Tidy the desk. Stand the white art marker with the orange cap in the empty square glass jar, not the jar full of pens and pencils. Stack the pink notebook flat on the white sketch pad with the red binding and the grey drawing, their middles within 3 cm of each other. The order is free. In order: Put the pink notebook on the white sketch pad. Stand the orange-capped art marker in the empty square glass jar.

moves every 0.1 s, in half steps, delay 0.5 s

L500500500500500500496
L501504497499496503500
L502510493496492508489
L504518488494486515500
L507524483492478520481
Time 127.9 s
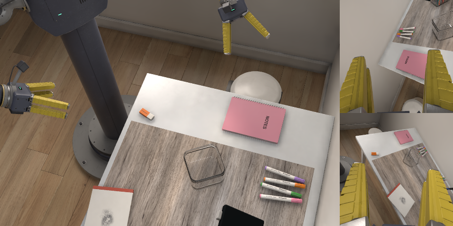C559 R389788440577560524552465422110e275804431 L535809497533550420407533482110e529778629

L506528479491474524500
L507530478489474525474
L507528478489474525500
L506530479491472524481
L507530478491472524500
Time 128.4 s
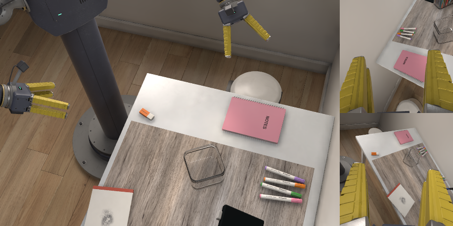C559 R389788440577560524552464422110e275804431 L536813494536550421407523472110e529786626

L507530478489474525491
L508530480489474525500
L506530481491472524493
L506530479491472524500e476562455
L506530479491474524495e474560456
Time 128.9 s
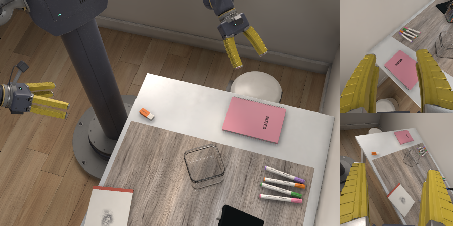C559 R389788440577560524552464422110e275804431 L538821489543552426414498448077e526804616

L506530479489474525500
L507530478489472525495
L507530478491472524500
L507530478491474524496
L506528479489474525500
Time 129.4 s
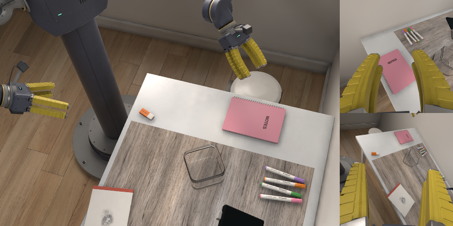C559 R389788440577560524552464422110e275804431 L540829483548556432432474431060e521819606

L506530479489474525500
L506530479491472524500
L506530479491472524497
L506530479489474525500
L506530481489474525500
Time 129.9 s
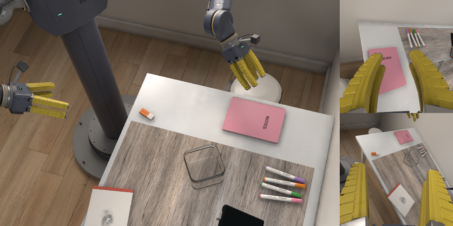C559 R389788440577560524552464422110e275804431 L542837477550562439459454421053e514831594

L507530478489474525500e467530454
L506530479491474524500
L506530479491472524500
L506530479489472525500
L507530478489474525500
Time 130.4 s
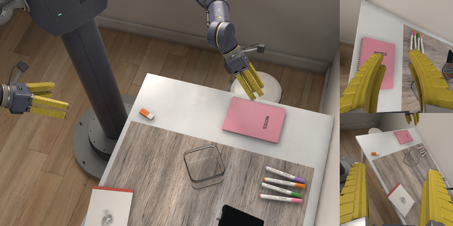C559 R389788440577560524552464422110e275804431 L543845472549568445492441420051e507839583

L506530481491474524500
L506528479491474524500
L504528480491476522500
L506522485493480517500
L502516489496486512500
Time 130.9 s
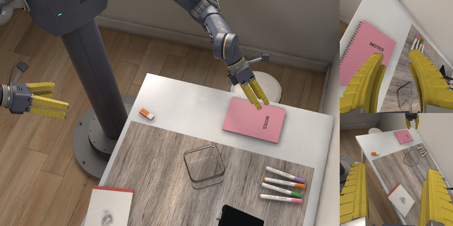C559 R389788440577560524552464422110e275804431 L545853466545574450525436427051e499845572

L502508493496490508500
hold
hold
hold
L500516500
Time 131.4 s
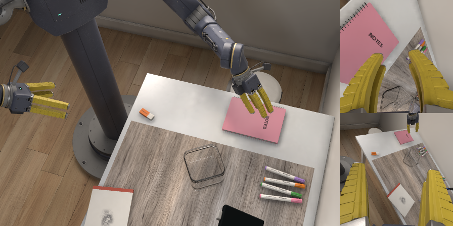C559 R389788440577560524552464422110e275804431 L546859462541579453550438439051e494848563

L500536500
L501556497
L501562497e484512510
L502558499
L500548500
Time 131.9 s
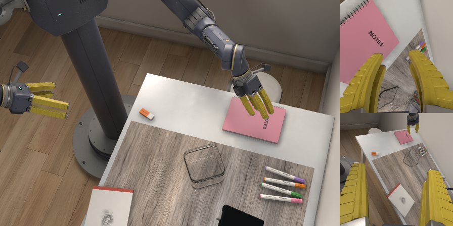C559 R389788440577560524552464422110e275804431 L547861461541579454552438441051e494848563

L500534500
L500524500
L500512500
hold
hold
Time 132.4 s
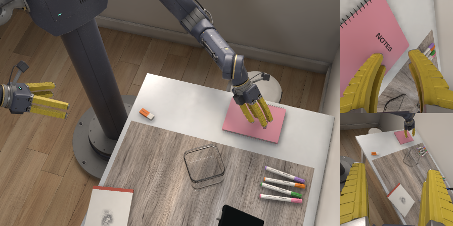C559 R389788440577560524552464422110e275804431 L547875461541579454552438441051e491850566

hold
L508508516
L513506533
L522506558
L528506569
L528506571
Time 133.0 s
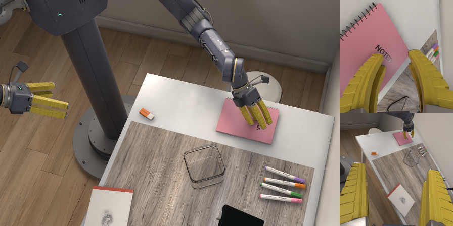C559 R389788440577560524552464422110e275804431 L547877461540579454552439441050e491850566

L527506567e509494563
L520506552e504496549
L512506536e503496533
L506506517
hold
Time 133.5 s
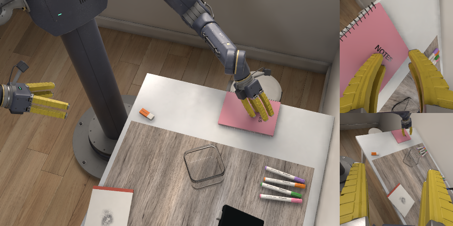C559 R389788440577559524552464422110e275804431 L551877473540579454553439441051e493850579

hold
L495490510
L486474522497502497500
L466474543489504493500
L445488563483506489500e454512602
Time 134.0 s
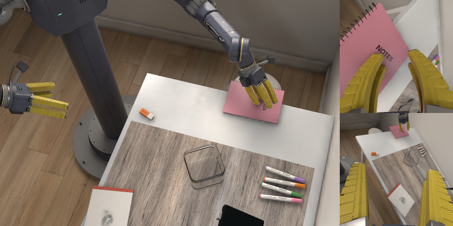C559 R389788440577559524552464422110e275804431 L554877482540579453552438441050e494849586

L433498576480508486500e436512621
L430498579480508484500e427504626
L430498579480508484500e420496624
L430498579478508486500e414488620
L430504579478510484500e404482615
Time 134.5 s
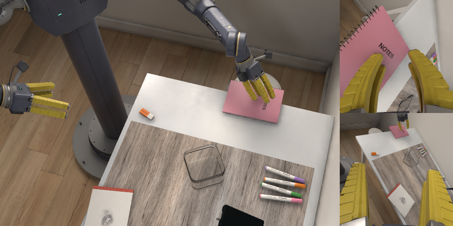C559 R389788440577559524552464422110e275804431 L549873489542575449549434443051e490850599

L436512572477510482500
L455538549475510483500
L479562524475508483500
L491562510478506486500
L495544504486506490500
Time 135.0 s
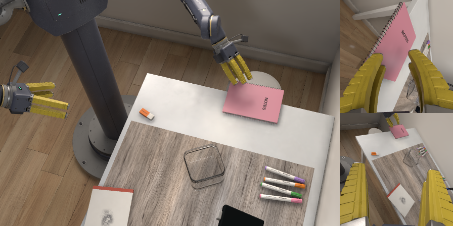C559 R389788440577559524552464422110e275805431 L531873509547558434535419454051e468848631

L500522500494504494500
hold
hold
L500500500
L501500497
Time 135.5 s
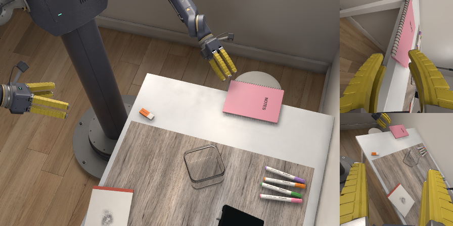C559 R389788440577559524552464422110e275804431 L522884518549537421520407469051e453847640

L508500487
L516500473
L523500463
L524502460
L522500465
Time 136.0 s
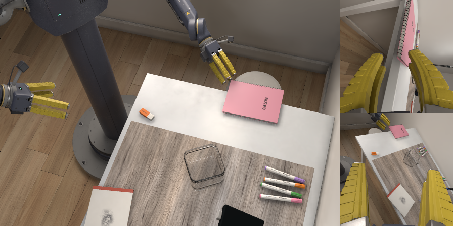C559 R389788440577560524552464422110e275804431 L522886518548535420517406470051e453847640

L516500473
L509500484
hold
hold
L500500500498500501460
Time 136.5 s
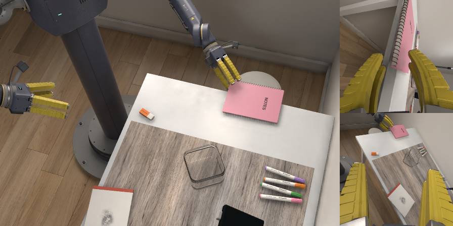C559 R389788440577560524552465422110e275804431 L528886509548535420518406470051e459851632

L500500500498500501460
L500500500500500500460
hold
hold
L500500500500500500460
L500500500500500500470
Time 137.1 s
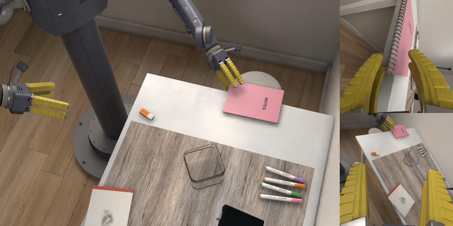C559 R389788440577560524552464422110e275804431 L529886507548534419518406471051e461851630

hold
hold
hold
L500500500
hold
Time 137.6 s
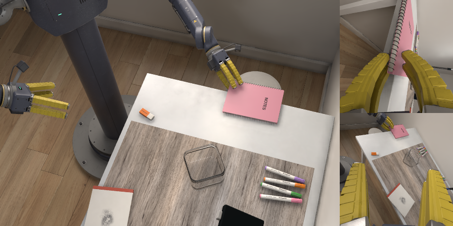C559 R389788440577560524552465422110e275804431 L529886507548534419518406471014e461851630

hold
hold
Le517492507
Le531484511
Le539480514
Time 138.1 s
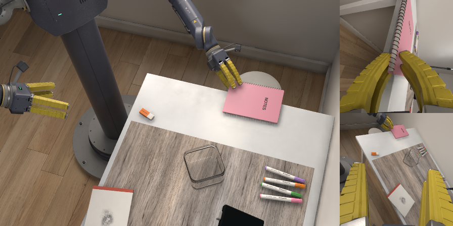C559 R389788440577560524552464422110e275804431 L529886507548534419517406471012e460851630

Le538480512
Le542478511
Le544476510
Le546474510
Le547472509
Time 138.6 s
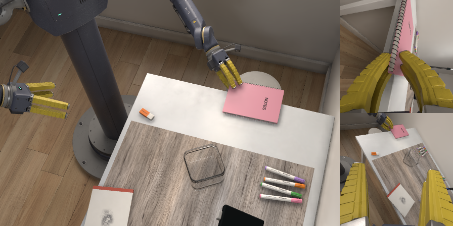C559 R389788440577560524552464422110e275804431 L529886507549534419517406471012e464849632

Le551470508
Le555468507
Le558466503
Le562462502
Le565460499
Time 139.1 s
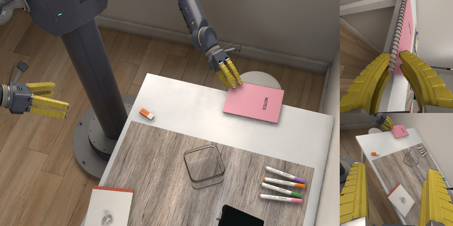C559 R389788440577560524552464422110e275804431 L529886507549534419517406471012e473844634

Le568456494
L499488498500500500500e550466498
L496466495495502498500e521480506
L489438491490502495500e502490512
L485412488485502493500
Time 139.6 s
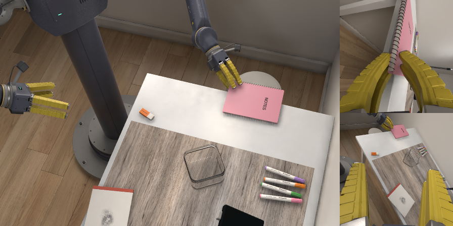C559 R389788440577560524552465422110e275804431 L529886507549533419517406471012e486836635

L484396484482502489500
L484390484481502487500
L482388483479504488500
L478386480477504487500e497500503
L469396470479504488500
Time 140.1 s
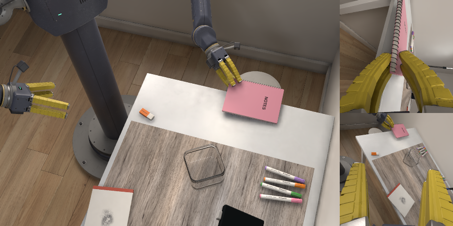C559 R389788440577560524552464422110e275804431 L527877506549528418515404476011e492831637

L451414455482504489500
L436440442487506492500
L424468433492506494500
L419488428495508498500
L414496426497508499500e479554425
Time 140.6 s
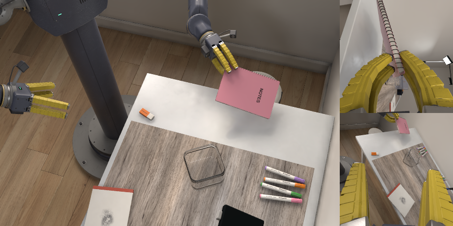C559 R389788440577560524552465422110e275804431 L522848502549509413505400492011e493830638

L414498426498508501500e480550422
L415498425500508500500
L416500427499508498500
L416500427497508499500
L414500428497508499500
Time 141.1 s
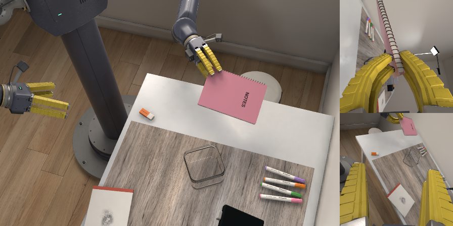C559 R389788440577560524552465422110e275804431 L504838485545501411500400500011e488843621

L414498428500510500500e463532417
L416498427500508500500e463526417
L416498427497508499500e460524419
L414498428497508499500
L417498429500508500500
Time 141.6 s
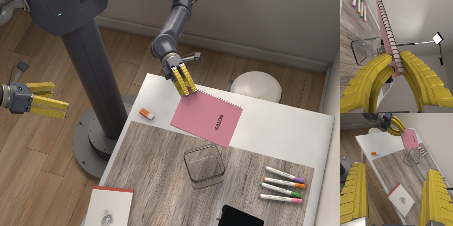C559 R389788440577560524552465422110e275804431 L481838465540501408500400500011e478856599

L416498427500508500500
L416500427497508499500
L416500427497508499500e451504426
L416498427498508501500e455500424
L416498427500508500500
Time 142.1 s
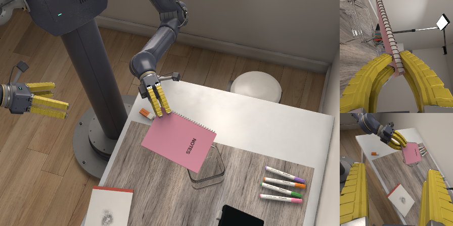C559 R389788440577560524552465422110e275804431 L459838446534501406500400499011e466863577

L415500430500508500500
L415500430497508499500
L416500427497508499500
L419512430502508499500e457480430
L422530433504506501500e483474425
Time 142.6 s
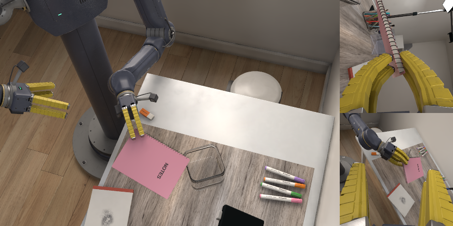C559 R389788440577560524552465422110e275804431 L437838426527501404501400499011e452863556

L432556443507506502500e507468428
L447580457511506502500e514472440
L464592468514504504500e512476454
L473588477516502503500e505480465
L483572489518502502500e507484472
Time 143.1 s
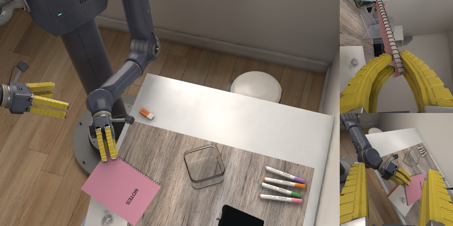C559 R389788440577560524552465422110e275804431 L414840406521502402500400498011e440859537

L492556503520500502500e509490484
L497546510520500504500
L499542511520500504500
L499540511520500504500
L499542511522500503500
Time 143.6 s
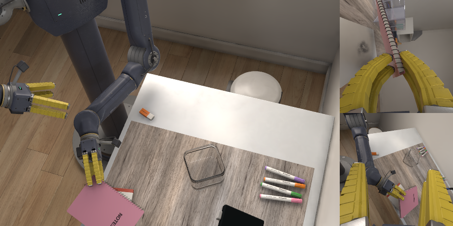C559 R389788440577560524552465422110e275804431 L403860396518514403503401487011e441853524

L499538509520500504500e499498496
L498534507518500504500e505494490
L498522505513500502500e506494492
L499510503507500502500e502496495
hold
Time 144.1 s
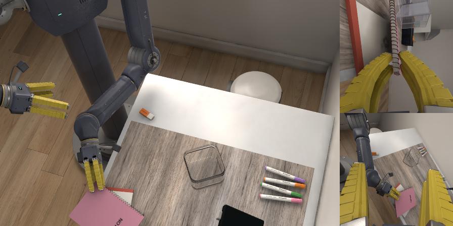C559 R389788440577560524552464422110e275804431 L402872398517532407506405469011e441853524

hold
L501500502503500501500
hold
hold
L499494498504500501519
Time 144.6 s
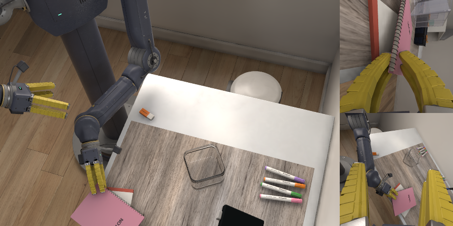C559 R389788440577560524552464422110e275804431 L402878400516542411507409459012e442852523

L501488497511500501534
L501484496514498504500e501490483
L501486497514498504540e504488480
L501492504518500504500e501490483
L499494509525500504534e495492485
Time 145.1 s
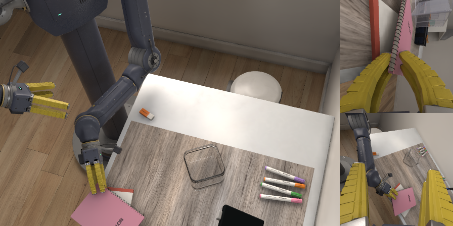C559 R389788440577560524552464422110e275804431 L402878400516542411507409458012e442852523

L496498514529500505500e497486478
L496502518534500505510e503480472
L495502523532500506500e510480473
L494500525525500504500e509484478
L496488525518500502500e502492489
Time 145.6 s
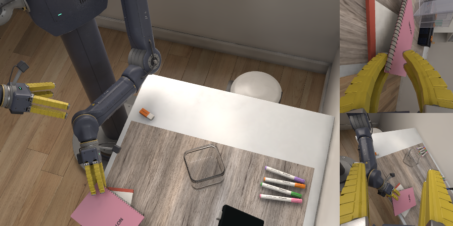C559 R389788440577560524552465422110e275804431 L402875400515554417510416447042e442849519

L497470522513500502500
L496444518509500501500e500490487
L498428513e511482477
L501434508e506484481
L499454504
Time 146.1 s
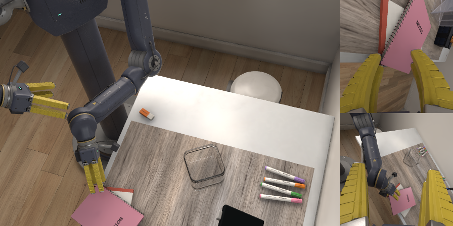C559 R389788440577560524552464422110e275804431 L400875406512573433513432428060e444845514

L499478503
hold
hold
hold
L515482499501500497500
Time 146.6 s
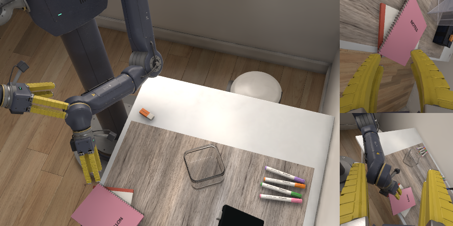C559 R389788440577560524552464422110e275804431 L400860410511577437514436425060e444843510

L534464499502502495500
L554446497506504492500
L571440497507504489497
L590450497510506486500
L602470497511506483495
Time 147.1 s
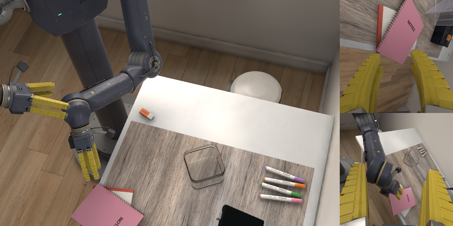C559 R389788440577560524552464422110e275804431 L401858410512577437513436424060e444843510

L608488495511506482500
L609496497511506482496
L611500498511508482500e577474501
L611500496513508481496
L611500496513506481500
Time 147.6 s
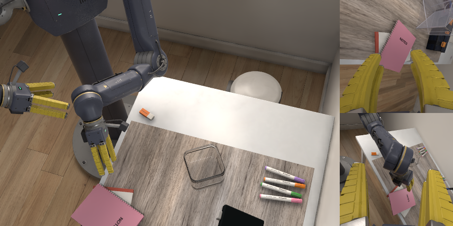C559 R389788440577559524552464422110e275804431 L421845409517580442503441419055e453838507

L609500497511506482496
L611500498511508482500
L611500498511508482496
L609500497511508482500
L611500496511508482496
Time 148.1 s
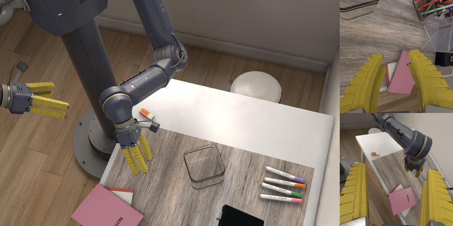C559 R389788440577559524552464422110e275804431 L450845409528582449488451414049e472832507

L611500496513506481500
L611498496511506482496
L611498496511508482500
L611500498511508482496
L609500499511508482500
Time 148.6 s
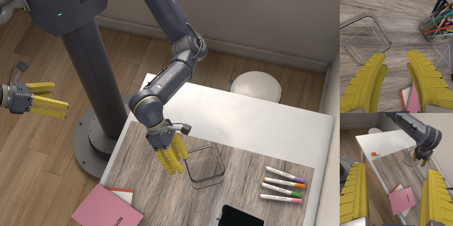C559 R389788440577560524552464422110e275804431 L480845408538581455474463411040e489823510

L609500497511508482496
L611498496511508482500
L609502497511506482497
L607516497511506483500
L601536497509506484500
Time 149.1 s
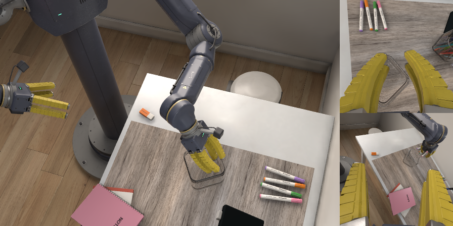C559 R389788440577560524552464422110e275804431 L509845407549578461463478410035e501813513

L586558498506506487500
L568578500505506490500
L552588499504504492500
L540588499
L527570499501502497500
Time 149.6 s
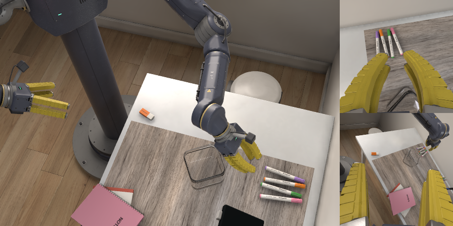C559 R389788440577560524552464422110e275804431 L538848406558574466455494411030e508805513

L516548499
L506524498499500498500
hold
hold
hold
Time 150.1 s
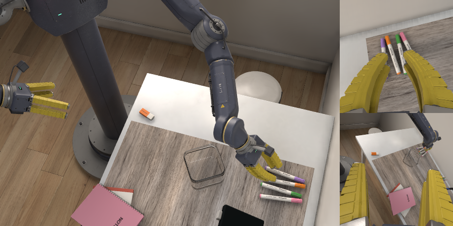C559 R389788440577560524552464422110e275804431 L553868407562571467452500412030e503807509

L498514501500500500470
L498524501
L496530501
L496526501
L496524501
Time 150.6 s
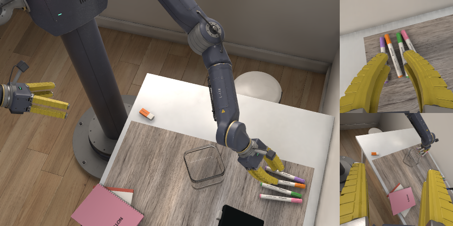C559 R389788440577560524552464422110e275804431 L553871406562571467452500412030e501808508

L500518500
L500516500
L500514500
hold
L500502500500500500524
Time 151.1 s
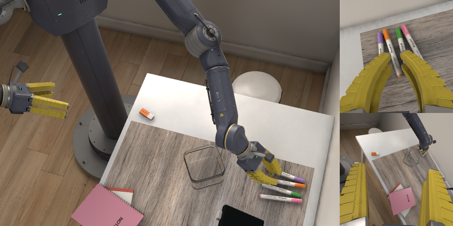C559 R389788440577560524552465422110e275804431 L553878407562571467452500412005e498810506

L500500500
hold
hold
hold
hold
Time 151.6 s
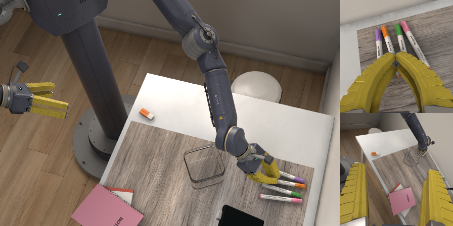C559 R389788440577560524552464422110e275804431 L553881407562571467452500412000e496810505

L500502500
L500512500
L500520500
L498516501
hold
L501506502500500500497
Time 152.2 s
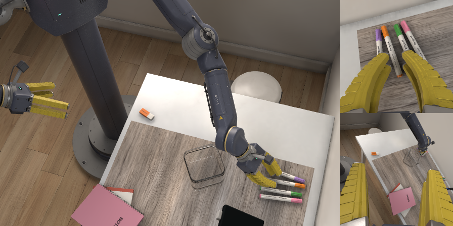C559 R389788440577560524552464422110e275804431 L553881407562571467452500412025e496810505

L501506502500500500496
L501506502500500500508
hold
hold
hold
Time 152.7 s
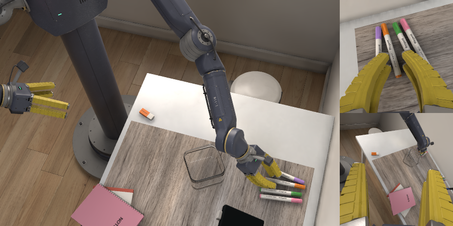C559 R389788440577560524552464422110e275804431 L553883406562571466452500412025e494810504

hold
hold
L501506502500500500490
L501506502500500500490
L501506502500500500490
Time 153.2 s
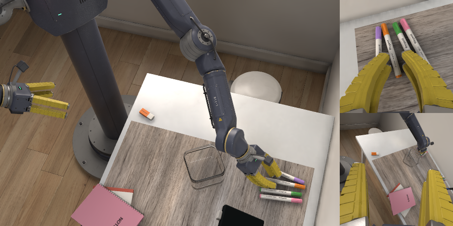C559 R389788440577560524552464422110e275804431 L553883406562571466452500412024e494811504

hold
hold
L499506503500500500493
hold
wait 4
L500506500502500499496
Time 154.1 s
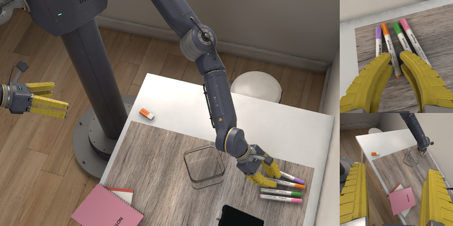C559 R389788440577560524552464422110e275804431 L553883406562571466452500412016e494811504

hold
hold
hold
hold
L498484501
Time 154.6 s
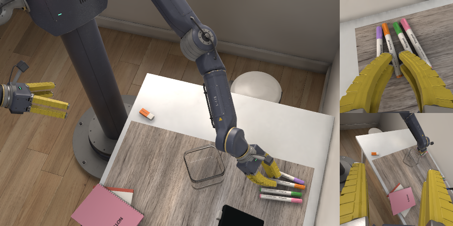C559 R389788440577560524552464422110e275804431 L553883407562571466452500412012e494811504

L498460501499498503500
L500434500496492512500
L498426501495484523500
L489432499493478530500
L476442498493476530500
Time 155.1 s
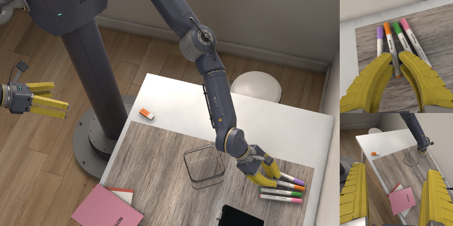C559 R389788440577560524552464422110e275804431 L553883406562571467452500412011e495811505

L461454496493476530500e509478495
L450462496493476530500
L444466498493476530500
L442466497492476532500
L442466497492476532500
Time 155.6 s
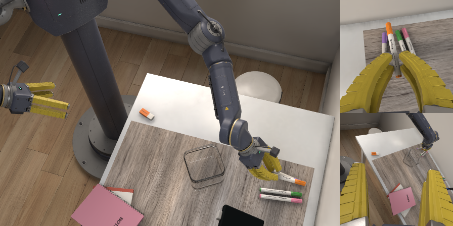C559 R389788440577559524552465422110e275804431 L551867407554579470465489407011e502805507

L442466497493476530500
L442466497493478530500
L442466497493478530500
L444468496494476532500
L443468494494476532500
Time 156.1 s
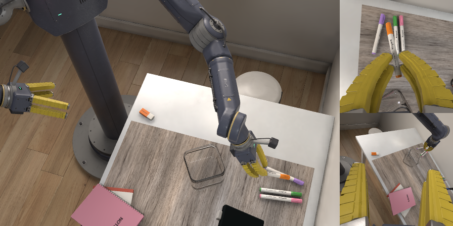C559 R389788440577560524552464422110e275804431 L537857406536589474491476403011e503803507

L441466495491476530500
L442466497491478530500
L444468498493478530500
L444468496493478530500
L442466497493476530500
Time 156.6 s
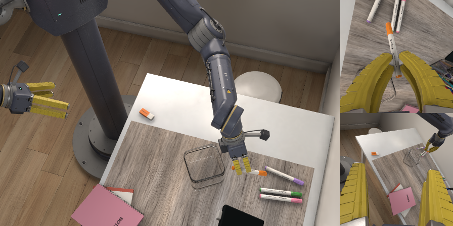C559 R389788440577560524552465422110e275804431 L522847405516595473519470406011e501803505

L444464496492476532500
L444466496492478532500
L444468496493478530500
L444468496493478530500
L447468495493480528500
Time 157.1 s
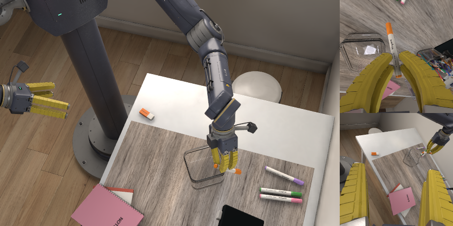C559 R389788440577560524552464422110e275804431 L506838404497594467546472416011e500806506

L461476496494486521500
L474484498496490514500
L487492498
L497498499499498503500
hold
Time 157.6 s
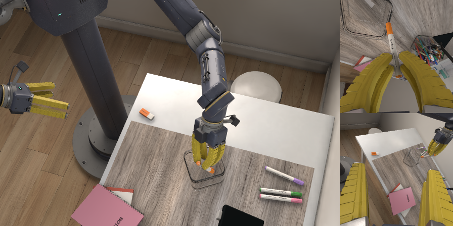C559 R389788440577560524552465422110e275804431 L491829403479588458569483430011e499810508

hold
L501516502503496503500
L499534504504490505500
L501552508504488507500
L501564510504488507500
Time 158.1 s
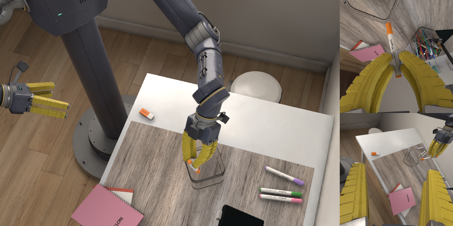C559 R389788440577560524552465422110e275804431 L487826402474585454575488435011e498811508

L506570511
L506568511
L505564509
L505564509
L504558507
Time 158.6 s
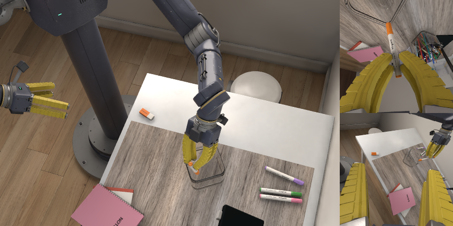C559 R389788440577560524552464422110e275804431 L487834403474585455580492440011e497816511

L504546505
L501532502
L500522500
L500510500
hold
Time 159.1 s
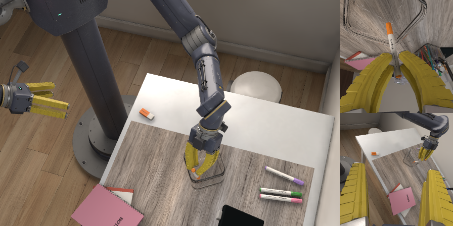C559 R389788440577560524552464422110e275804431 L488852406474586455581494441011e494824516

hold
L500502500
L500502500500500500515
hold
hold
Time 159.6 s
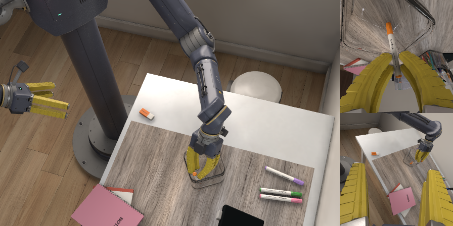C559 R389788440577560524552464422110e275804431 L488858406474585455581494441011e493826517

hold
L500496500
L501484504
L504466507e506494500
L506444511
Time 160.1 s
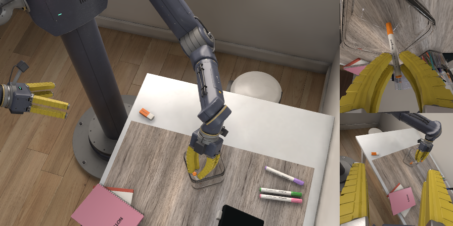C559 R389788440577560524552464422110e275804431 L489859406474585455581494441024e493826517

L508426512
L509414514
L507414515
L508418512
L508428510
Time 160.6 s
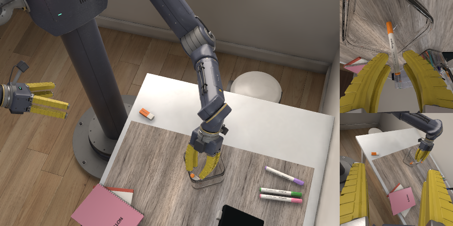C559 R389788440577560524552464422110e275804431 L489854407474585455581494441028e495824517

L504446507
L504464505e508482493
L501482502
hold
L500500500
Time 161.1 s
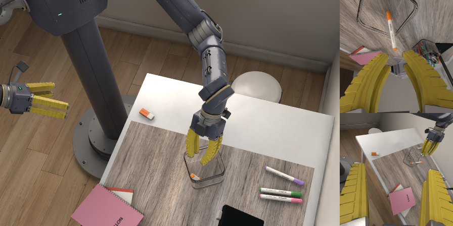C559 R389788440577560524552464422110e275804431 L491832411475585454581493442028e503815517

hold
hold
hold
hold
hold
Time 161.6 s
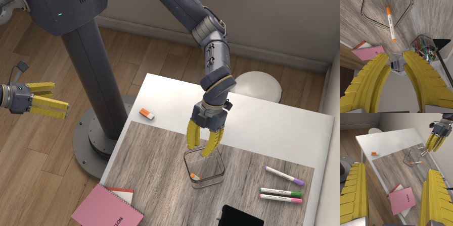C559 R389788440577560524552464422110e275804431 L492825412474585455581493441028e505813516

hold
hold
hold
hold
hold
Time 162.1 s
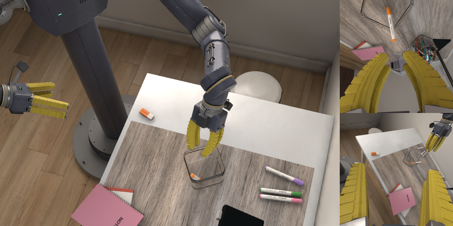C559 R389788440577560524552464422110e275804431 L492825412474585455581494441028e505813516

hold
hold
hold
hold
hold
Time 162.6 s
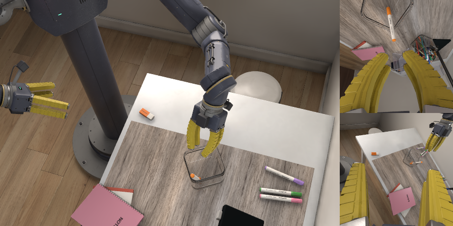C559 R389788440577560524552464422110e275804431 L492825412474585455581494441028e505813516

done
